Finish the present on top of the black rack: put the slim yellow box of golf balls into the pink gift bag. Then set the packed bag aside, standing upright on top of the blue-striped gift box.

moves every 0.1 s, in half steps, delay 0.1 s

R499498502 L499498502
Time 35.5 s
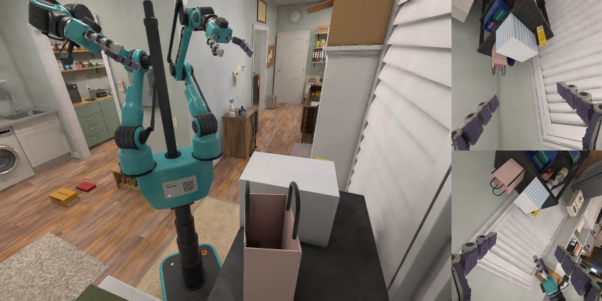C526 R429508413588546485495541591116e392514520 L506508448546551427582507557116e434531567

R503500500499500502500 L503502500500498503500
R509504495495498506500 L508506496501494506487
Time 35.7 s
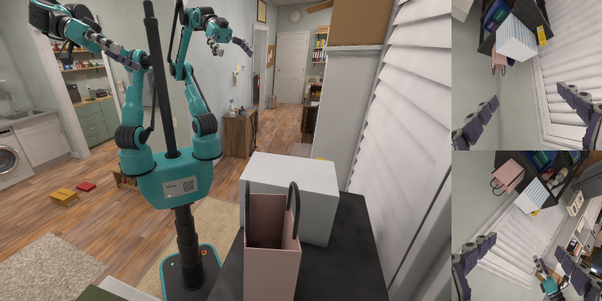C526 R430508413588546485495541591116e392514520 L507508448546551427582507557116e433531567

R525514484490494513500 L519518489501486511500
R545526472484490523500 L536532480501476518474
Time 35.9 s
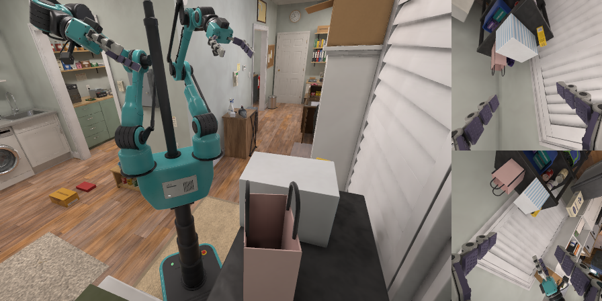C526 R430508413587547484494542591116e391514520 L507509447546551428581509558110e433531566

R567540456477486533500 L555548469502464527500
R587552444471482543500 L572562460502454537484
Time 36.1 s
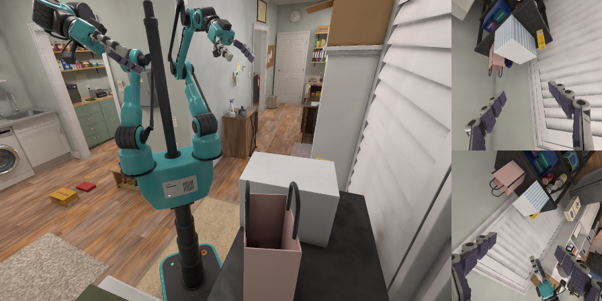C526 R434511411584551485489545589116e388514519 L510511446548554431577512563089e435530566

R599558435466480550500 L581570454504446544500
R607562431464478553500 L587576451504444546492
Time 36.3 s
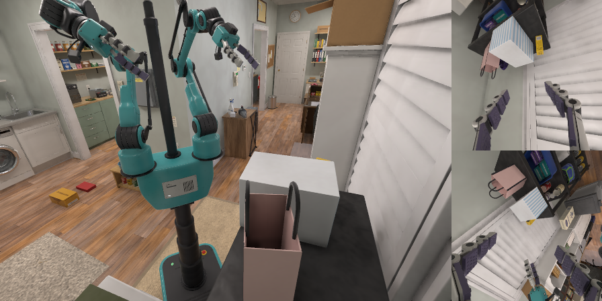C526 R441515406579560485479549585116e382512516 L516516443550559437567519571075e437526563

R610562431461478553500 L588578452505442545500
R610560431461478553500 L588578452505442545500
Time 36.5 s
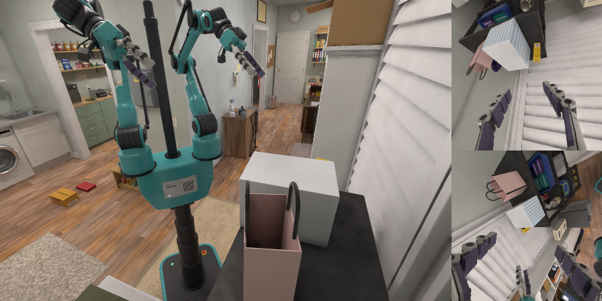C526 R449520401571569484467552578116e376509509 L522522438551566445553526581070e439521557

R611560432459478552500 L587578454505442545500
R611560432461478553500 L586578455504442546500
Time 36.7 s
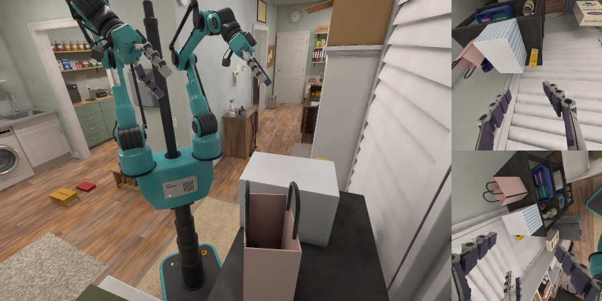C526 R457525395561577480455554571116e374507501 L529529434551573454536530588070e442516550

R611560432461478553500 L584578454504442546500
R610560431462478552500 L584578454504442546500
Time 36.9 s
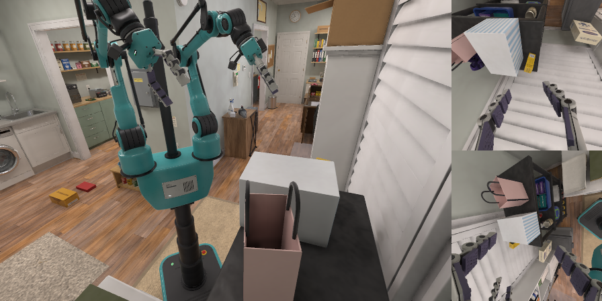C526 R466530390551582476443554562116e375505493 L536535431547580462519533593070e446511542

R610560431462478552500 L585578453504442546500
R610560431462478552500 L585578453504442546500
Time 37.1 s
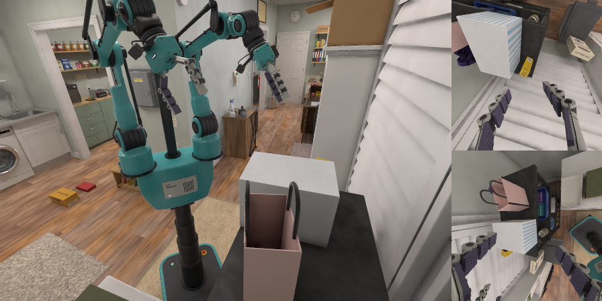C526 R475535384541586470432550553116e379504484 L543541427542586470500533594070e452507532

R609560433461478553500 L584578451504444546500
R607560431461478553500 L581578452503444545500
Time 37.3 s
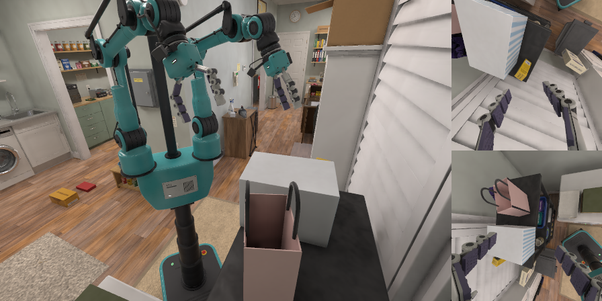C526 R483540379531588464422545544116e386504477 L550547423535591477481531593070e458505522

R605560430461478553500 L578578452503444545500
R602562428462478552500 L574580451503444545500
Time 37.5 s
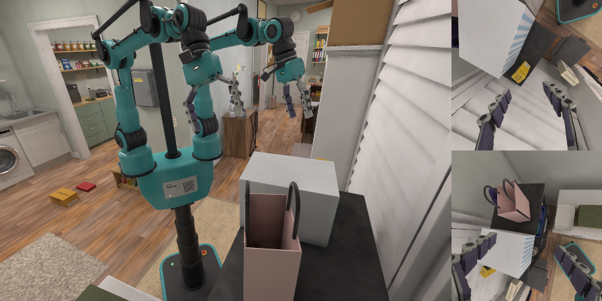C526 R492545373520588457414537535116e394505470 L556554419527595483464526589070e466504512

R598562427464478553500 L568578449503444545500
R592562427465480551500 L562578450504446544500
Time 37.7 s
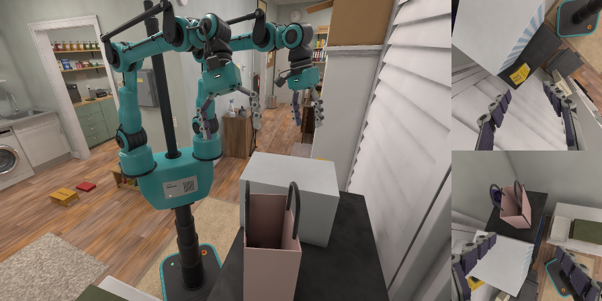C526 R500550368511585449407527526116e404507464 L562560415517598487448520583070e475504503

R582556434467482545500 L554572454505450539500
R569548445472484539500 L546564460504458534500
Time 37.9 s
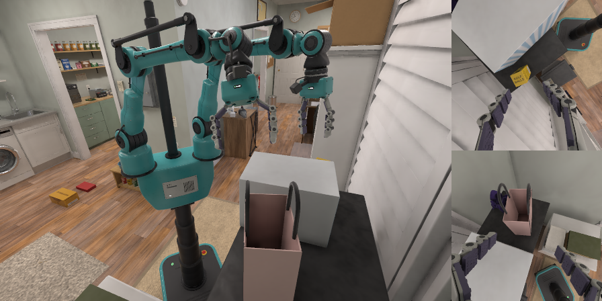C526 R508555362502581442403516519116e413511459 L568566411507599490434513574070e484507495

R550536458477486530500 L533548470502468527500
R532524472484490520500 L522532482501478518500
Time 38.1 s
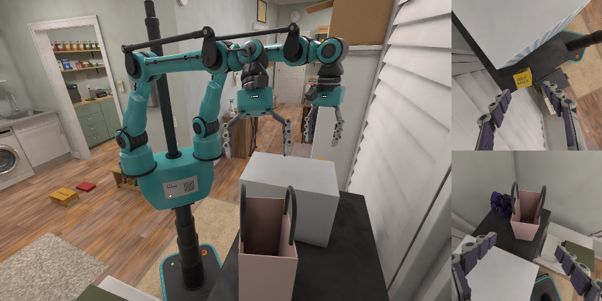C526 R514559357496577436401507514116e422516455 L572572407499600491426505567070e491511488

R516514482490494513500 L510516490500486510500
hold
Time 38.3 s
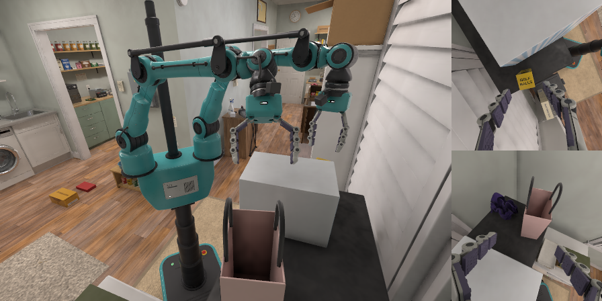C526 R516561355494573432401502511116e426519454 L574574406494599491422501562070e496513485

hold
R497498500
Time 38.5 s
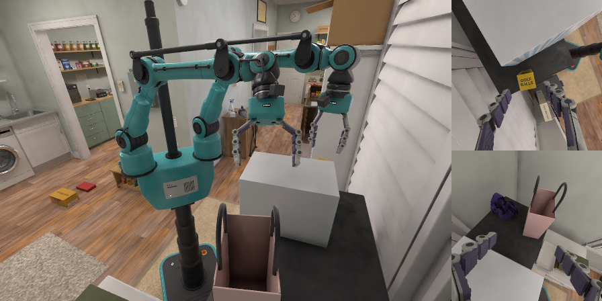C526 R517562354493573432401500510116e428520453 L574575406493599491420500560070e498514484

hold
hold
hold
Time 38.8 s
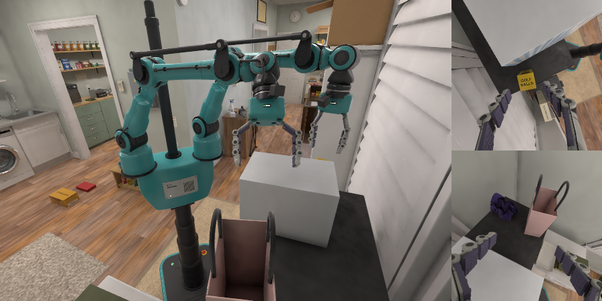C526 R517562354493573431401500510116e428520453 L574575405493599491420500560070e498514483

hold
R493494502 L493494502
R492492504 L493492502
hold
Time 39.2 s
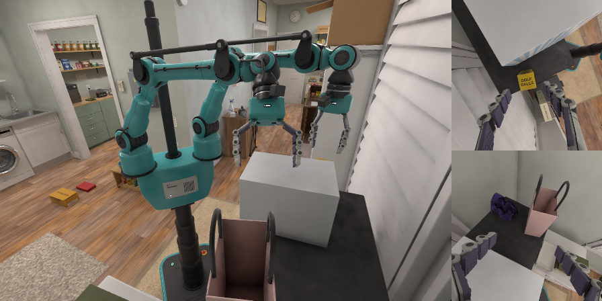C526 R517562354493573432401500510116e428520453 L574575405493599491420500560070e498514483

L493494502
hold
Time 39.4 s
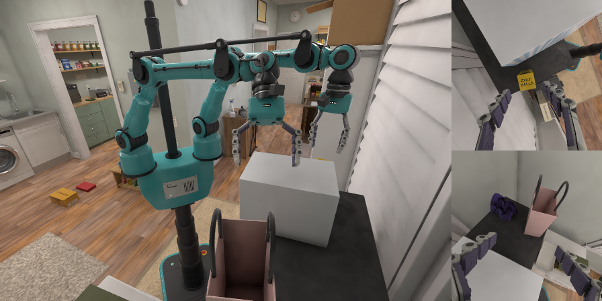C526 R517562354493573432401500510116e428520453 L574575405493599491420500560070e498514484

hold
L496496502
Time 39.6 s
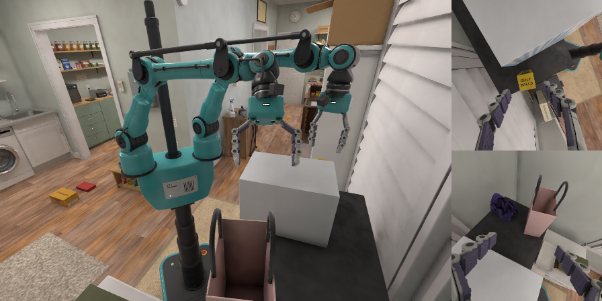C526 R517561354493573432401500510116e428520453 L574575406493599491420500560070e498514484

hold
R494498498 L496496502
R489500491 L496498502
R482502478 L496504502
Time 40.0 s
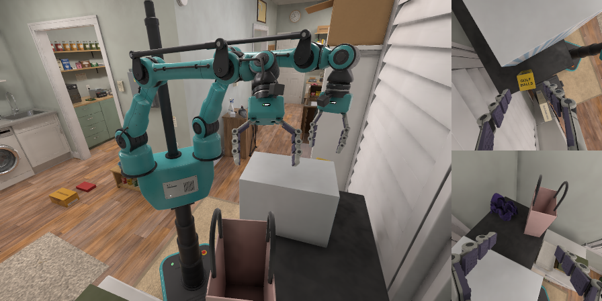C526 R517561354493573432401500510116e428520453 L574575406493599491420500560070e498514484

R469506455 L494510501
R458510434498502499500 L496516499
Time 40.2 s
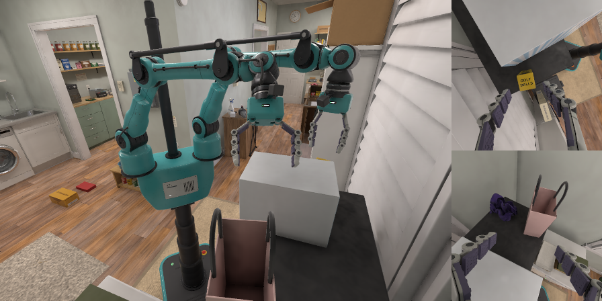C526 R516562353493573432401500510116e428520452 L574575406493599491420500560070e498514484

R446514417 L494518498
R443518410500504500500 L494522498
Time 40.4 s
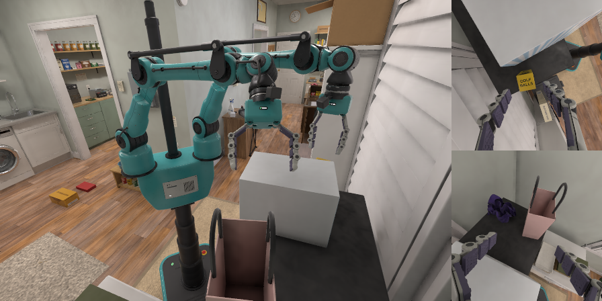C526 R514563349493572431401500510116e427520451 L574576406493599491420500560070e498514484

R445522408 L494524498
R451526413 L493526499
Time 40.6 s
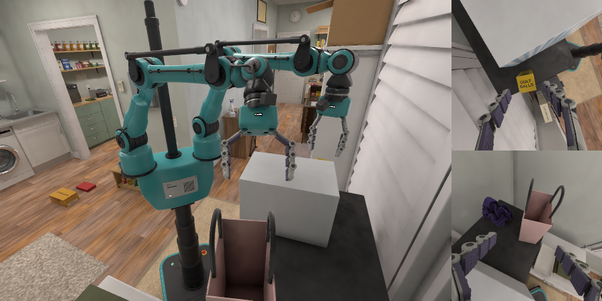C526 R510564342492572431401500511116e426520448 L574578405493599491420500560070e498514484

R460536421 L494526501
R471544429 L493528499
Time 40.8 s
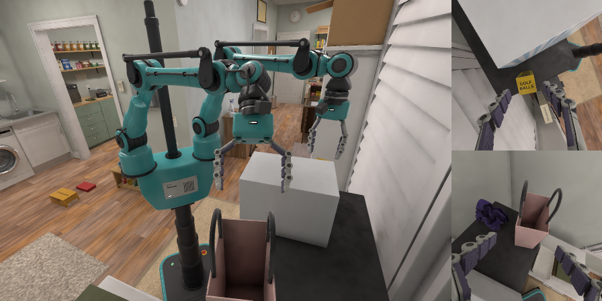C526 R506566335492573432401500512116e426522445 L573580405493599491420500560070e498514483

R478552434 L494528498
R486554440 L494528498
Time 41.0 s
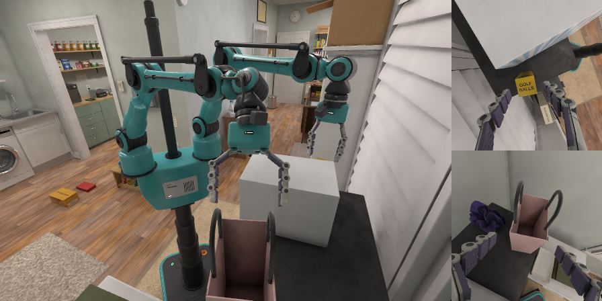C526 R503570329492573432401500512116e426523443 L573583405493599491420500560070e497514483

R488554445 L496528499
R490548454 L496524499
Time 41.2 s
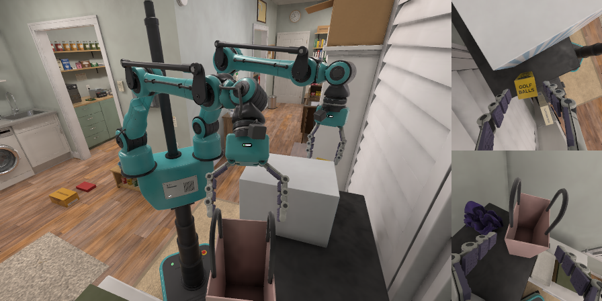C526 R502574324492573432401500512116e427526440 L573585404493599491420500560070e498514483

R492536465 L494516501
R493522479 L494508501
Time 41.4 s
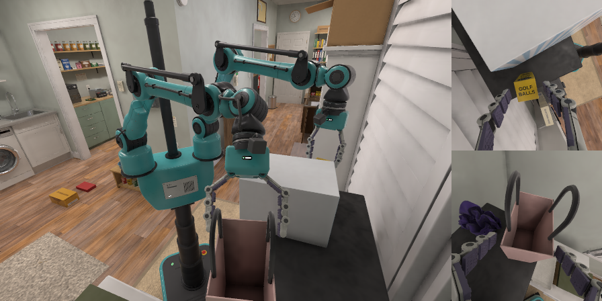C526 R502578319491572432401500512116e428528437 L573588404493599491420500560070e498515483

hold
R495502496
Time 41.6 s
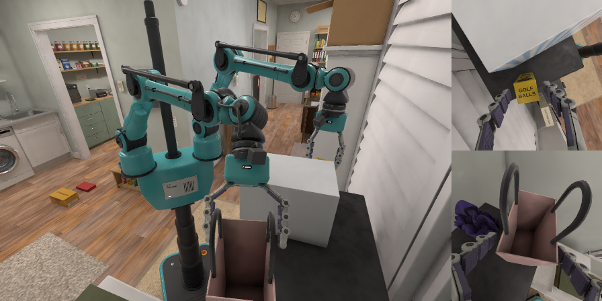C526 R502581317491573432401500512116e429529436 L573589404493599491420500560070e498515483

L496498502
R494498501498500499464 L496498502499500502462
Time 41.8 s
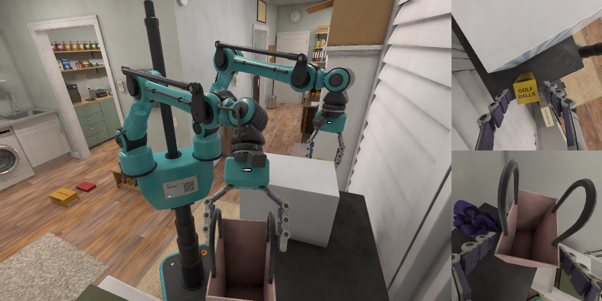C526 R502582317492572432401500512116e429529435 L573589404493599491420500560070e498515483

hold
hold
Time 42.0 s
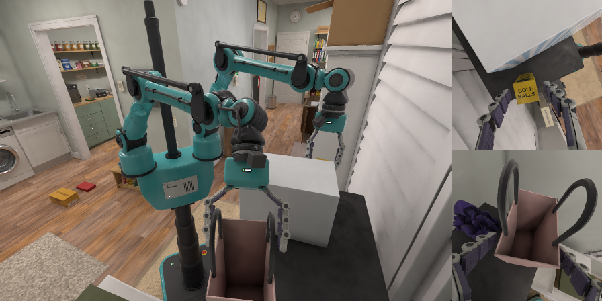C526 R502582317492572432401500512116e429530435 L573589404493599491420500560068e498515483

hold
hold
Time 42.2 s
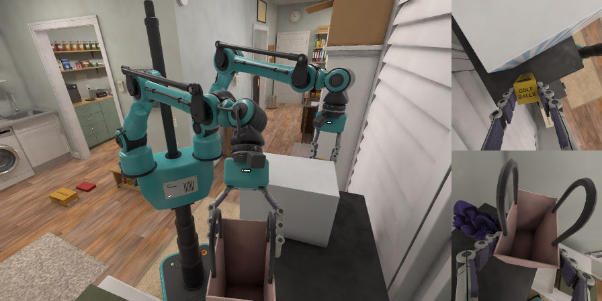C526 R501582316492572431401500512089e429529435 L573589404493599491420500560043e498515483

hold
hold
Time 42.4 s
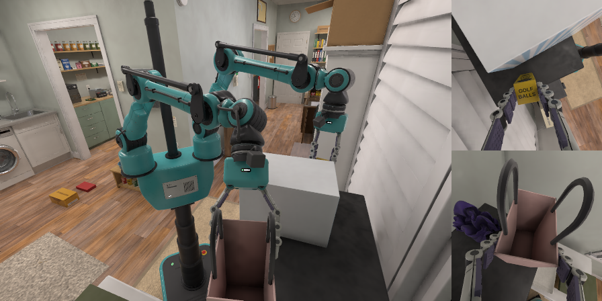C526 R501582317492572431401500512088e429529436 L573589404493599491420500560042e498515483

hold
R497490500500500500490 L496488502
R497480500 L496476502
R499460502499496504500 L499452507
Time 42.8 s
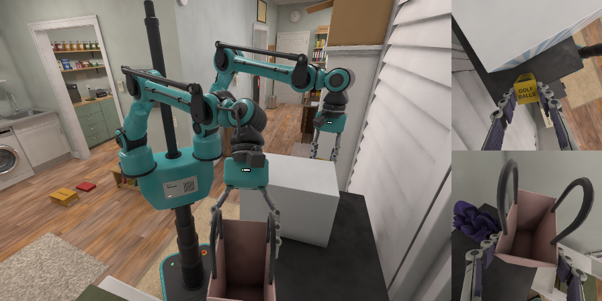C526 R501582317492572431401500512087e429529436 L573589404493599491420500560042e498515483

R501438506495490509500 L503426512496500502500
R507416513490478520500 L508402522491500505500
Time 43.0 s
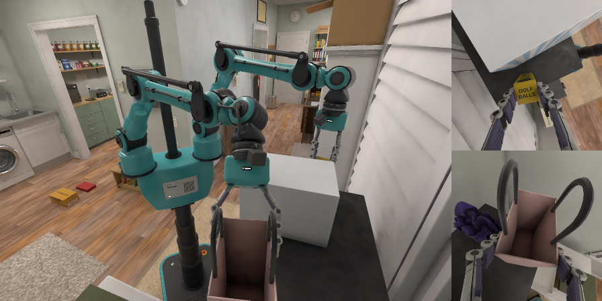C526 R502580316492572431401500512087e429529435 L573587404493599491420500560042e498515483

R514404521485466529500 L513388528484498510500
R520400533482458536500 L514380534479498514500
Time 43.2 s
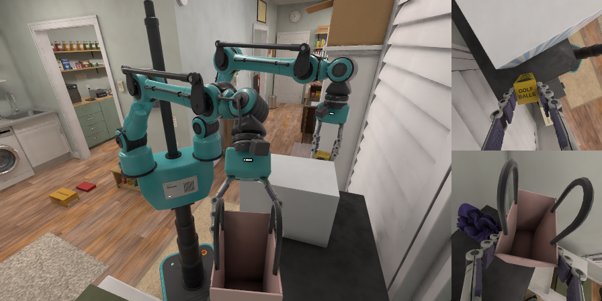C526 R502575317492571430400496508087e429529436 L574581405492599490420500560042e498514484

R527406544479454540500 L513376533474496517500
R530414556478452541500 L505374529470496519500
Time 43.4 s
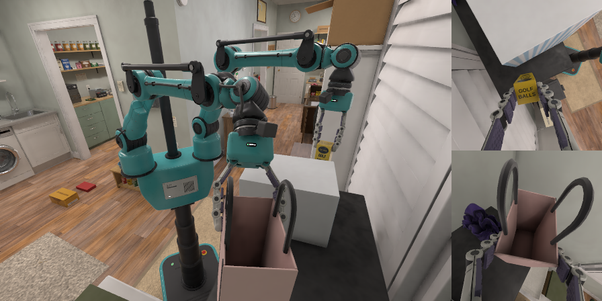C526 R504567319493567426401487498087e428527439 L575572407488598485420500560042e499514486

R534426567478450541500 L497372523467496523500
R536438581480450542500 L486372517464496523500
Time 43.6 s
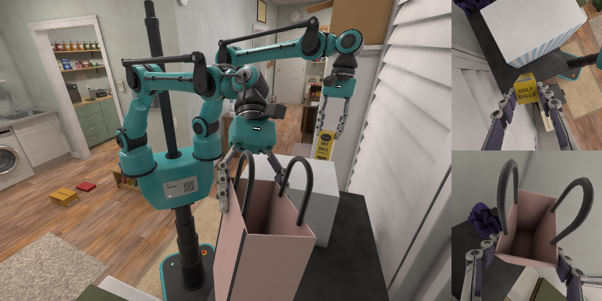C526 R506560322496562422404476486087e426524442 L576563410484596477419500559042e500514487

R538450594480450542500 L477372513462496526500
R541460606480450542500 L471374508458494528500
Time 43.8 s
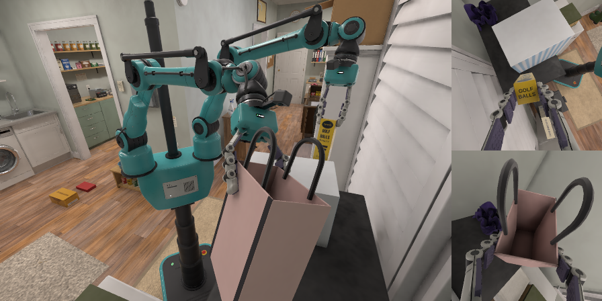C526 R509555328500558418410465475087e424520447 L576553411478593469419500558042e501514489

R544468613480450542500 L468372505457494530500
R546472620480450542500 L464372504454494530500
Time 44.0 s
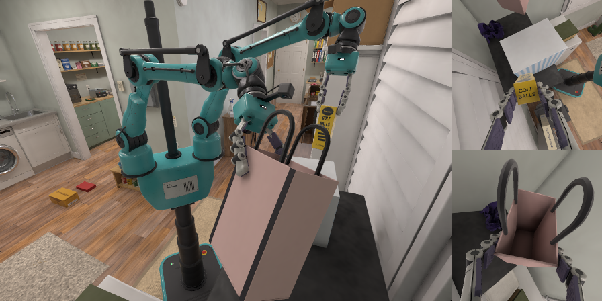C526 R513552335504553416419453466087e421517452 L574544412472587459418501557042e502514491

R546476623480450542500 L462372503454496530500
R546478620480452542500 L462374500454496530500
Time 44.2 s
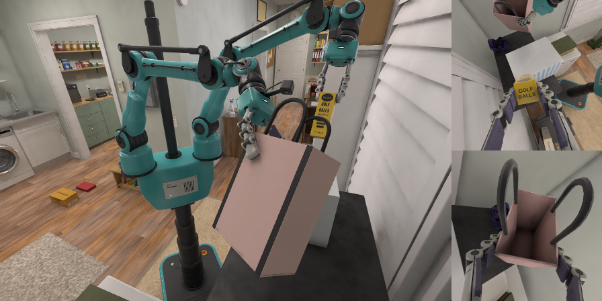C526 R517550344510549414430442459087e418514457 L572534412467580449417501556042e503514492

R542478615481454541500 L463380502457496530500
R536480600483460535500 L467394500462496526500
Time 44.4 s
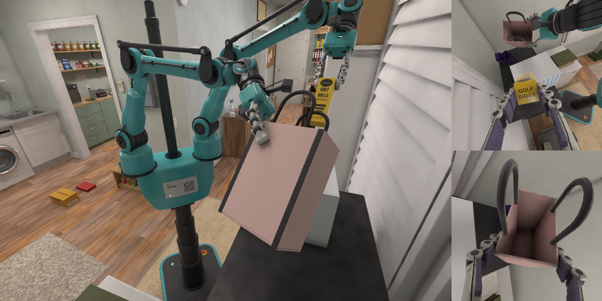C526 R521549353516546413443432454087e416511461 L570525412462570440416501555042e503513494

R530484585486466527500 L472410501467496523500
R522488563490474520500 L479432501475498516500
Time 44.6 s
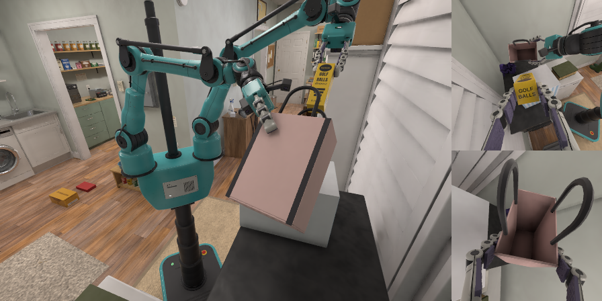C526 R524547362521544413456425451087e413510464 L567516412458560432416500554042e503513496

R514490544493482515500 L483452502483498512500
L489472501
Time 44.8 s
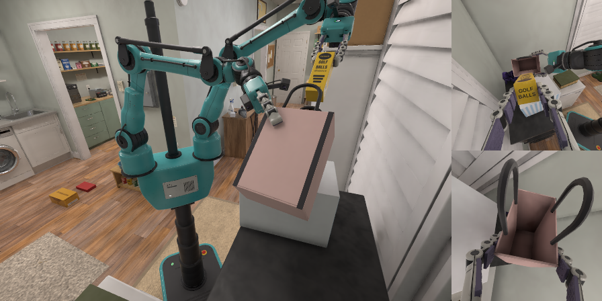C526 R526546367526542413465420451087e412509466 L566510412455553428415500553042e502513497

R500494513
hold
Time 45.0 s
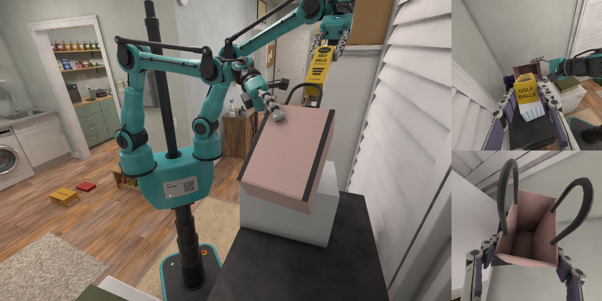C526 R527546370527542414469419451087e411509467 L565508412454549426415500552042e502512497

L495494503497500500500
L495496503
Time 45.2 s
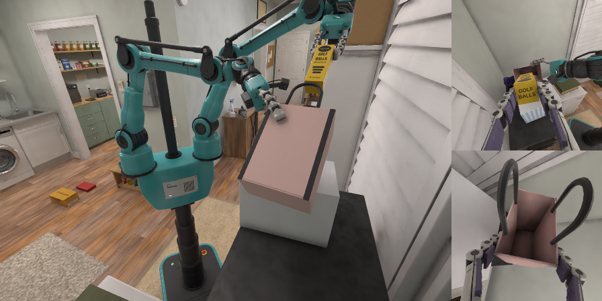C526 R528546370528542414470418450087e411509467 L565507412454549426415500552042e502512497

hold
R496496502
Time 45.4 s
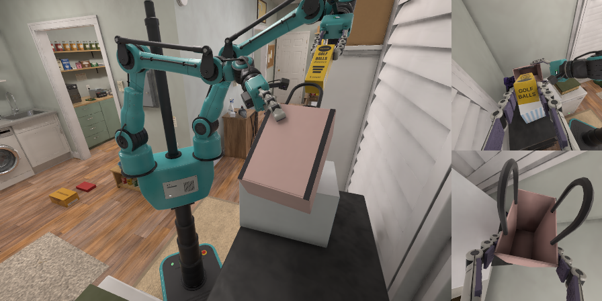C526 R528546370528542414470418450087e411509467 L565507412454548425415500552042e502512497

L494496501
L492500494
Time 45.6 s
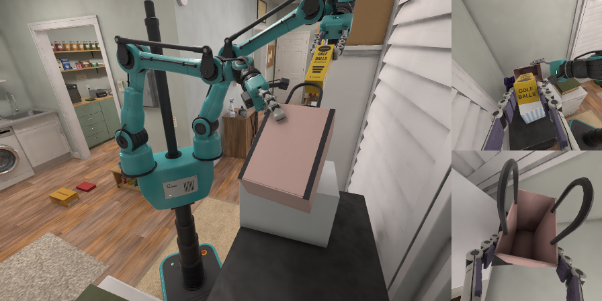C526 R528546370528542414470418450087e411509467 L565508412454548425415500552042e502512498

L488508483
L476526463502502501500
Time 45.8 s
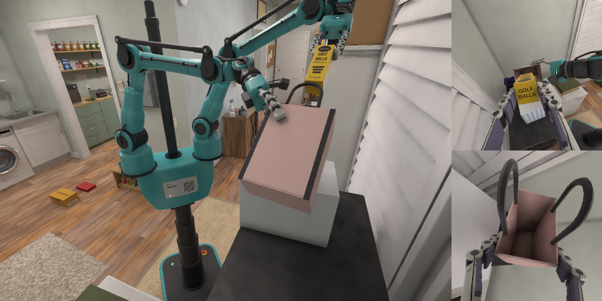C526 R528546370528542414470418450087e411509467 L565508412454548425415500552042e501512498

L464542442
L449560422
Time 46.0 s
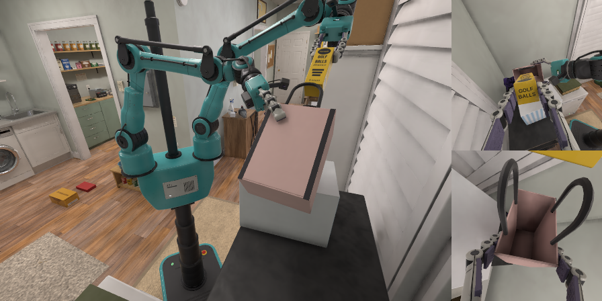C526 R528546370528542414470418450087e411509467 L563510409454548426415500553042e501512497

L441570410
L434576405501500498500
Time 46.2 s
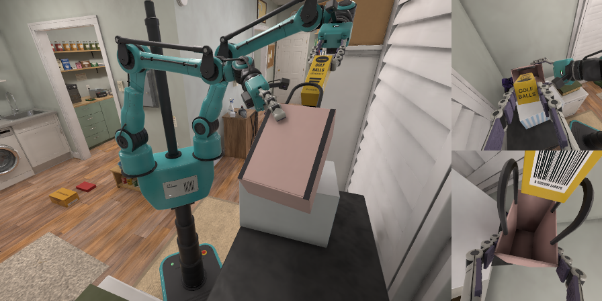C526 R528546370528542414470418450087e411509467 L560515403453548426415499553042e498511496

L433578404
L435576408502500497500
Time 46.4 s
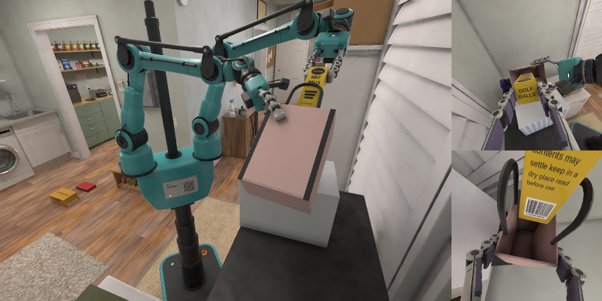C526 R528546370528542414470418450087e411509467 L555521395453548426415499553042e495510496

L440574415
L445568424504500498500
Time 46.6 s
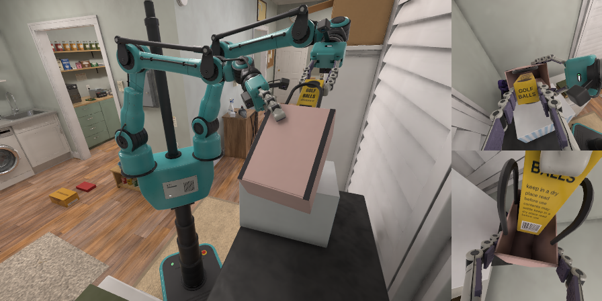C526 R528546370528542414470418450087e411509467 L551527388453549427415499553042e492509495

L451562433
L456556440504500498500
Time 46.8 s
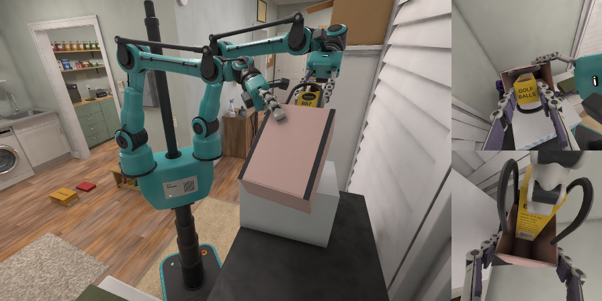C526 R528546370528542414470418450087e411509467 L547533381453550427415499553042e491509494

L459554445
L461548449502500497500
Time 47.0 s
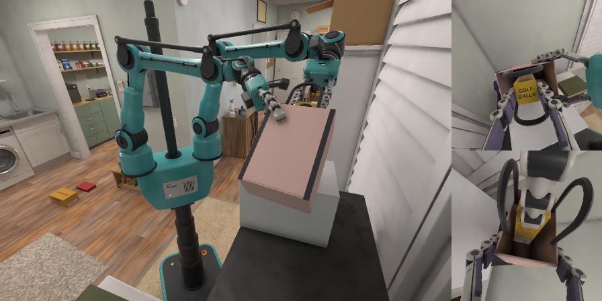C526 R528546370528542414470418450087e411509467 L544538377453551428415499553042e490509492

L466544456
L473532466
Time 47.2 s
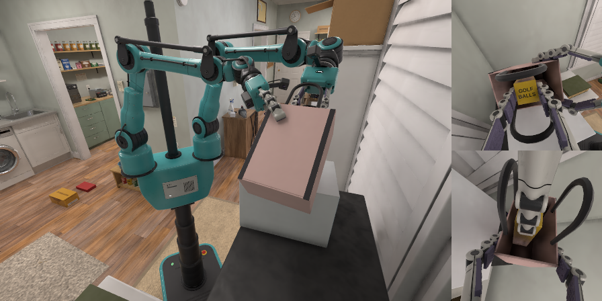C526 R528546370528542414470418450087e411509467 L541542372454552428415499553042e490509491

L480522477501500498518
hold
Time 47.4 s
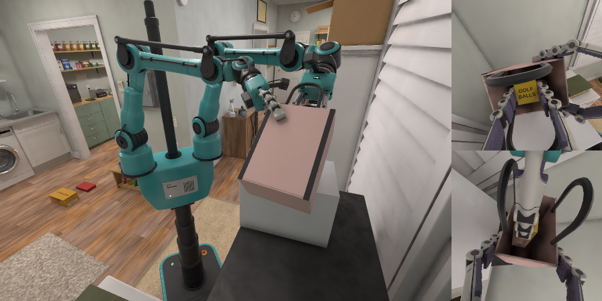C526 R528546370528542414470418450087e411509467 L539545369454552428415499553042e490510490

hold
L494498501
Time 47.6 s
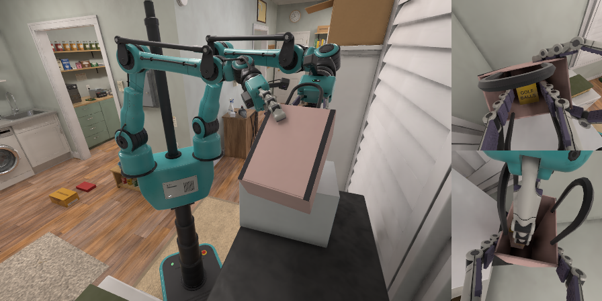C526 R528546370528543414470419450087e411509467 L538546368454553428415499553060e490510489

R498496503498498499500 L494498501
hold
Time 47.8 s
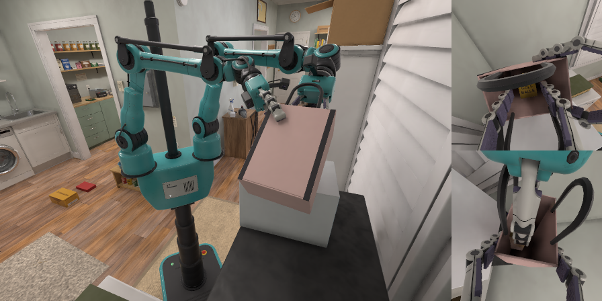C526 R528546370528543414470419450087e411509467 L538546368454553428415499553060e490510489

hold
hold
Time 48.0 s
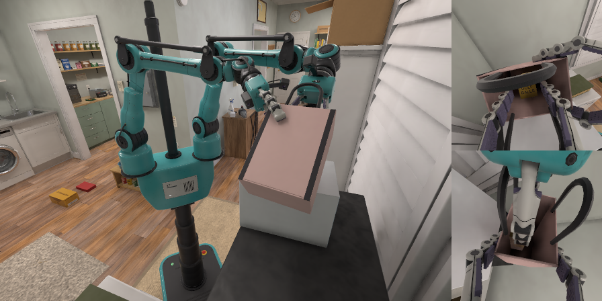C526 R528546370528543414470419450087e411509467 L538546368454553428415499553060e490510489

L501488508
L506478518
R495494503 L517460536500498500500
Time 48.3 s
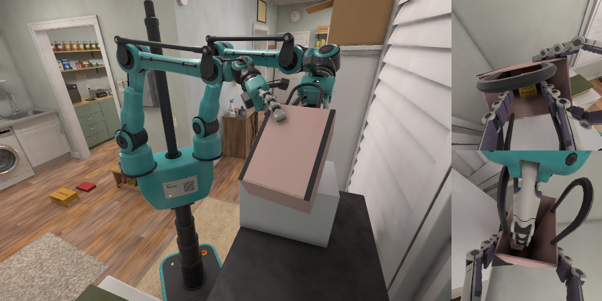C526 R528546370528543414470419450087e411509467 L538546368454553428415499553060e490510489

L528446555499498502500
L537432570496498502500
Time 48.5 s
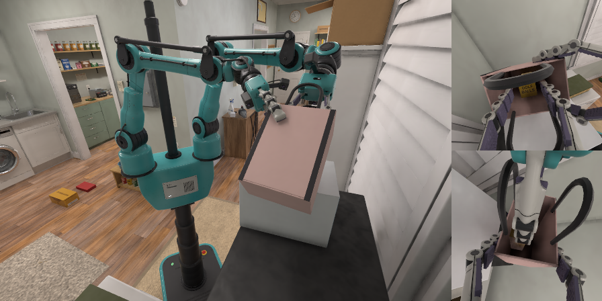C526 R528546370528543414470419450087e411509467 L540544370454553428415499553060e490510490

L544424577
R496494502 L546420584
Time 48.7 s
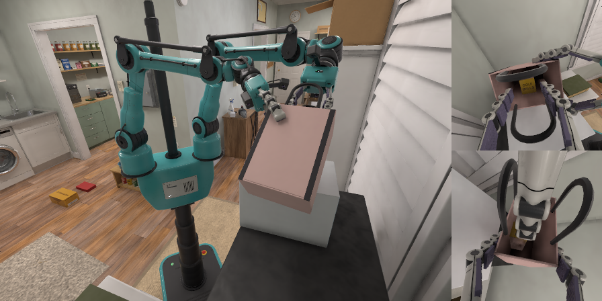C526 R528546370528543414470419450087e411509467 L542540375455552428415499553060e490509492

R496490502501500498500 L548424588496498502500
R496480502507498495500 L544436593
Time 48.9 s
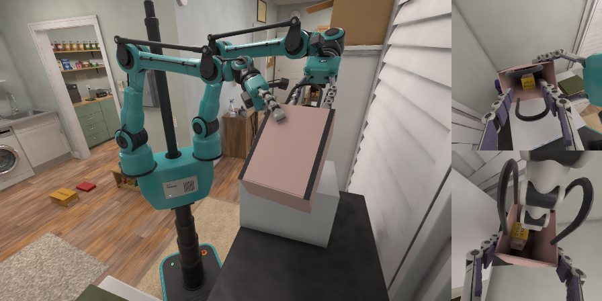C526 R528546370528543414470419450087e411509467 L546534381455551427415499552060e490509493

R495468503515498491500 L540452595
R496456505525496487500 L533474594499496502500
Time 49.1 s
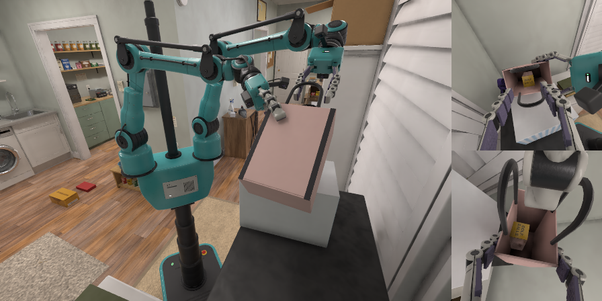C526 R528545370528543415470419449087e410508467 L550529388455551426414499552060e491509495

R497446508532494482500 L524492590499494502500
R497442510537492478500 L519506583500492500500
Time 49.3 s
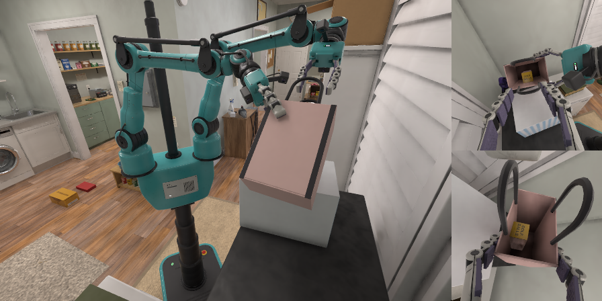C526 R528543371530548417468423444087e409508467 L554526395455550426414499551060e491508497

R496442512540492478500 L513512574500492500500
R495448516541492476500 L512512565500492500500
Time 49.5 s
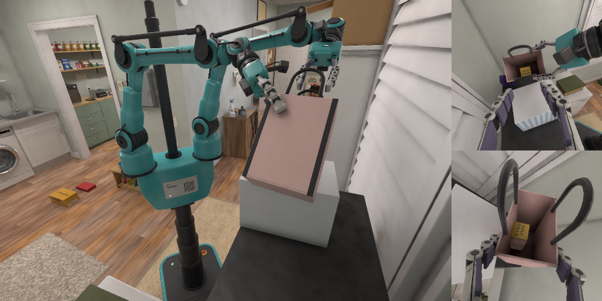C526 R528539371535554423466431436087e409508467 L556526402457549425413499549060e489507500

R496454518543492475500 L511512557500492500500
R498464522543492475500 L510510549500490500500
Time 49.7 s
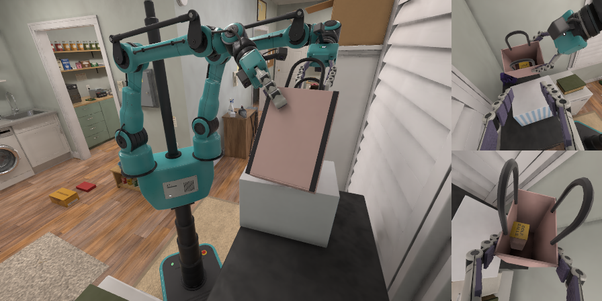C526 R528535372539561431463441428087e408508466 L557527407458549424412499547060e487506502

R499472524543492475500 L508506539500490500500
R496482528544492476500 L505502529500490500500
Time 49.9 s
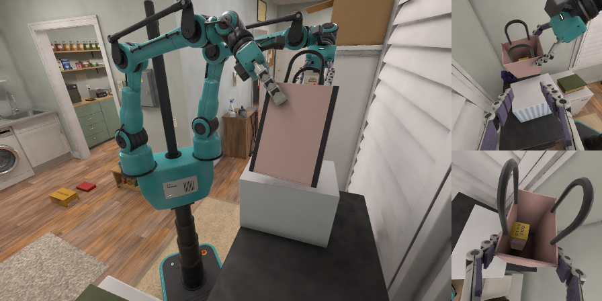C526 R528532373545566439461453421087e407508465 L558528411460549422411499545060e485506504

R497488530543492478500 L504500521500492500500
R497496530541492476500 L503498515501492498500
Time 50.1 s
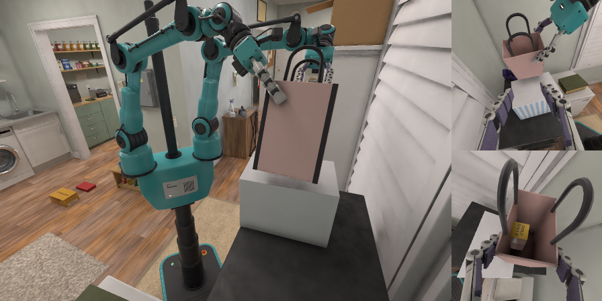C526 R529531375550569448461465415087e407508464 L559529413462549421410499543060e484506505

R497502530539492480500 L503496512501492498500
R497510526533494480500 L503496510500492500500
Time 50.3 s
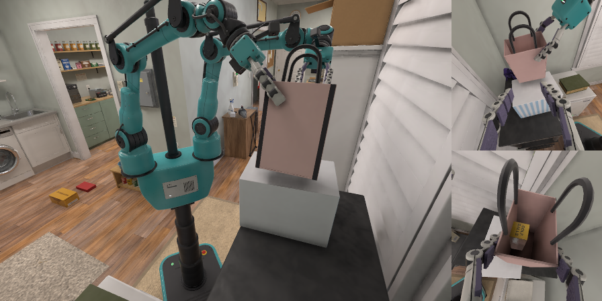C526 R528530377556572458461478411087e406508463 L560529414464549421409499541060e483505505

R497514523528496484500 L501494508500494500500
R496522518519496489500
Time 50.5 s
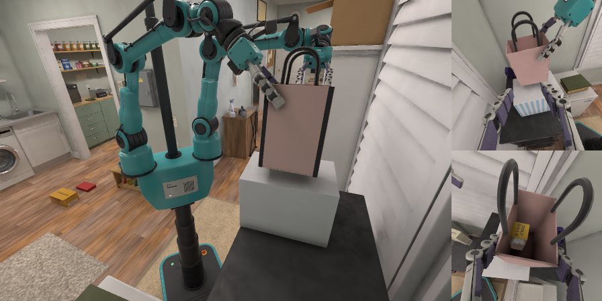C526 R529531379560572466462489408087e405508463 L560529415466549420408499539060e482505506

R496526512513498493500
R495528506 L496496502500498500500
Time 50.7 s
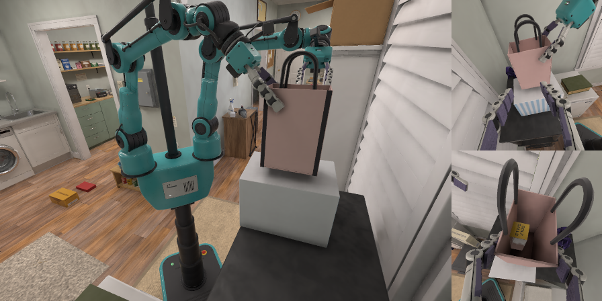C526 R529533381563572471462496407087e404507463 L561529415467549419407499537060e481505506

R496528505
R495522503
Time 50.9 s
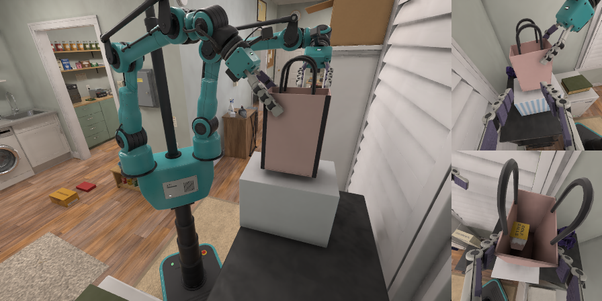C526 R529535381564572473463499407087e404507463 L561529416467549419407499537060e481505506

R495514503
hold
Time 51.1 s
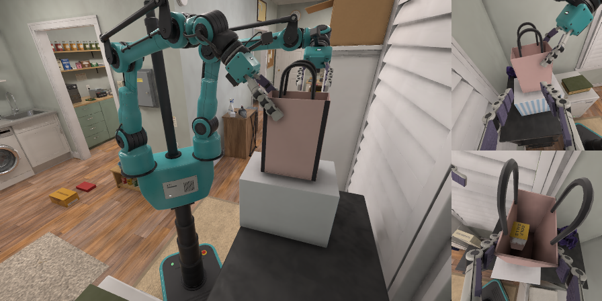C526 R529538381564572474463500407087e403507463 L561529415467549419407499537060e481505506

hold
hold
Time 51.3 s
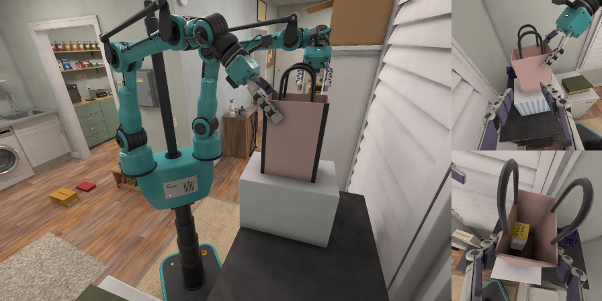C526 R529539381564572474463500407087e403507464 L561529415468549419407499537060e481505506

R496498502500500500529
hold
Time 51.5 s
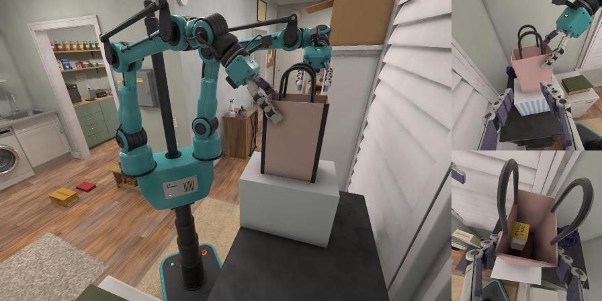C526 R529539382564572474463500407087e403507464 L561529415468549419407499537060e481505506

hold
hold
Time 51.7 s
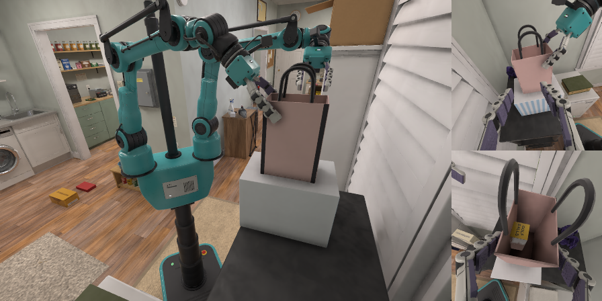C526 R529539381564572474463500407110e403507464 L561529415468549419407499537060e481505506

R495496503
R489490504
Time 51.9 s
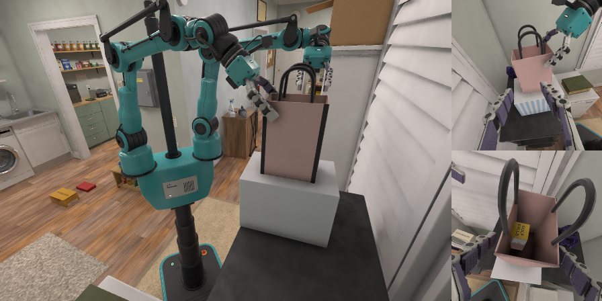C526 R529539382564572474463500407116e403507464 L561529416468549419407499537060e481505506

R481480508
R466464514
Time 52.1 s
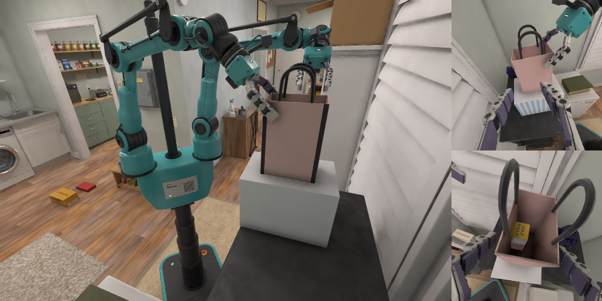C526 R529539382564572474463500407116e403507464 L561529415467549419407499537060e481505506

R451446520
R433428527
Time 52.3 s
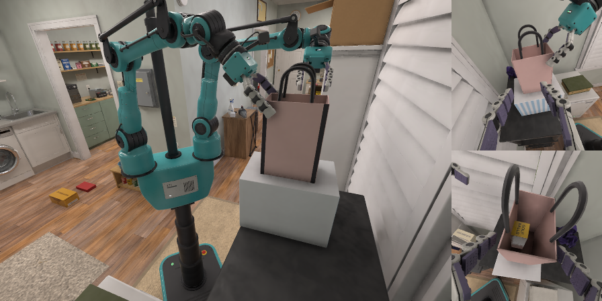C526 R526536383564572474463500407116e402507464 L561529415467549419407499537060e481505506

R420414531
R413408533
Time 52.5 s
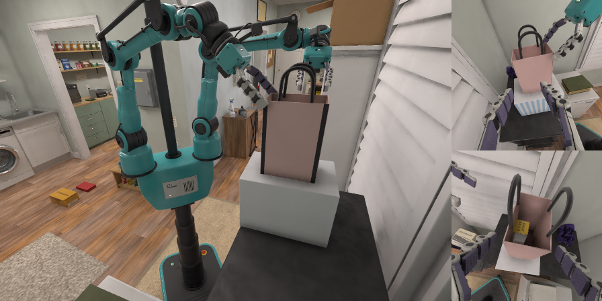C526 R522531384564572474463500407116e399506466 L561529415467549419407499537060e481505506

R414408535
R424418532
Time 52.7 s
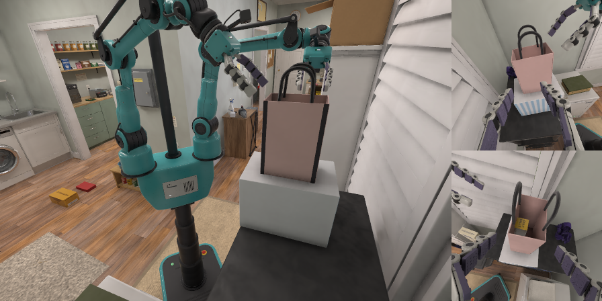C526 R515524387564572474463500407116e395505469 L561529416467549419407499537060e481505506

R436430526
R452448519
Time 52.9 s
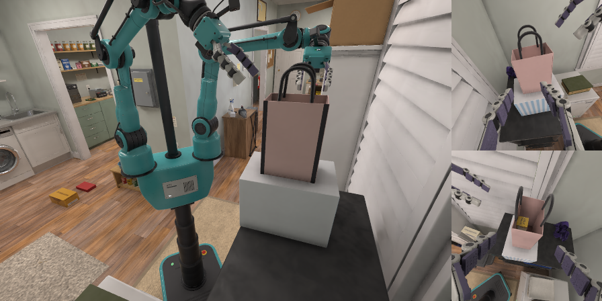C526 R510518389564572474463500407116e392504471 L560529416467549419407499537060e481505506

R466464514
R480478510
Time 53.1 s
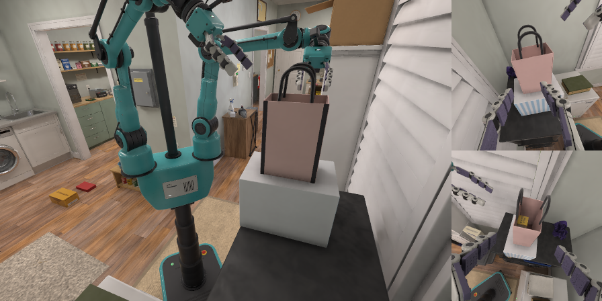C526 R506514391564572474463500407116e391504473 L561529416467549419407499537060e481505506

R488488506
hold
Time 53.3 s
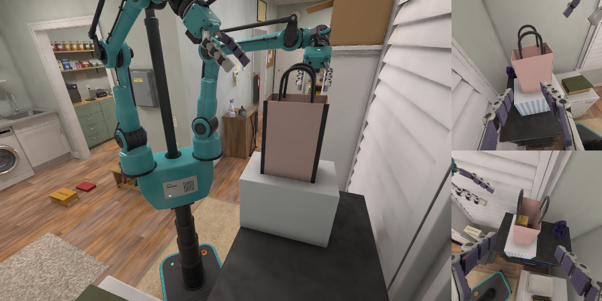C526 R505512391564572474463500407116e390504473 L561529415467549419407499537060e481505506

hold
hold
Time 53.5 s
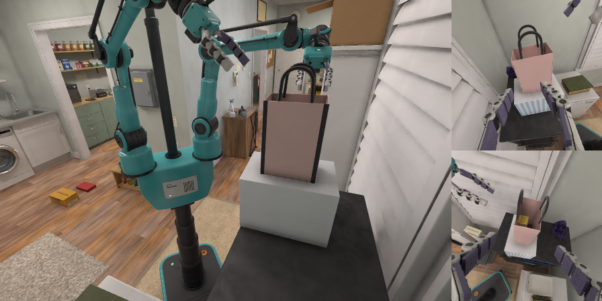C526 R505512391564572474463500407116e390504473 L561529415467549419407499537060e481505506

hold
hold
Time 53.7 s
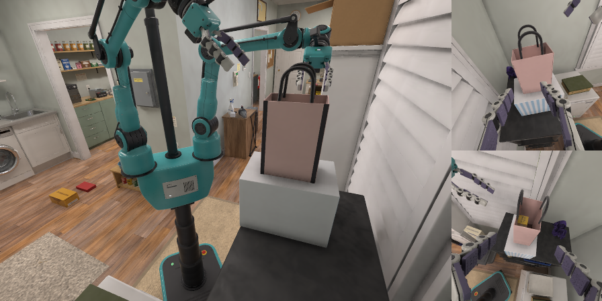C526 R505512391564572474463500407116e390504473 L561529415467549419407499537060e481505506

hold
hold
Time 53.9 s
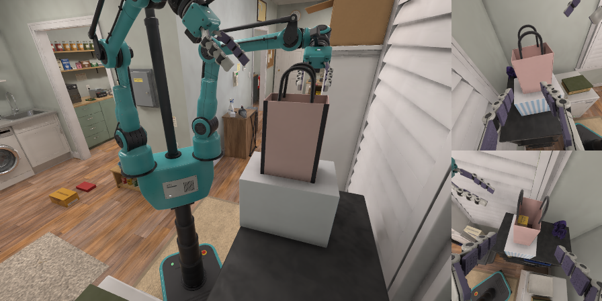C526 R505512391564572474463500407116e390504473 L561529415467549419407499537060e481505506

hold
hold
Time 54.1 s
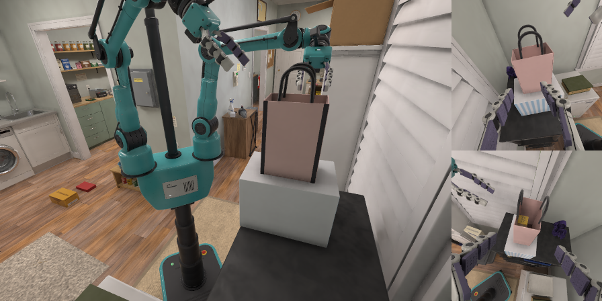C526 R505512391564572474463500407116e390504473 L561529415467549419407499537060e481505506

done
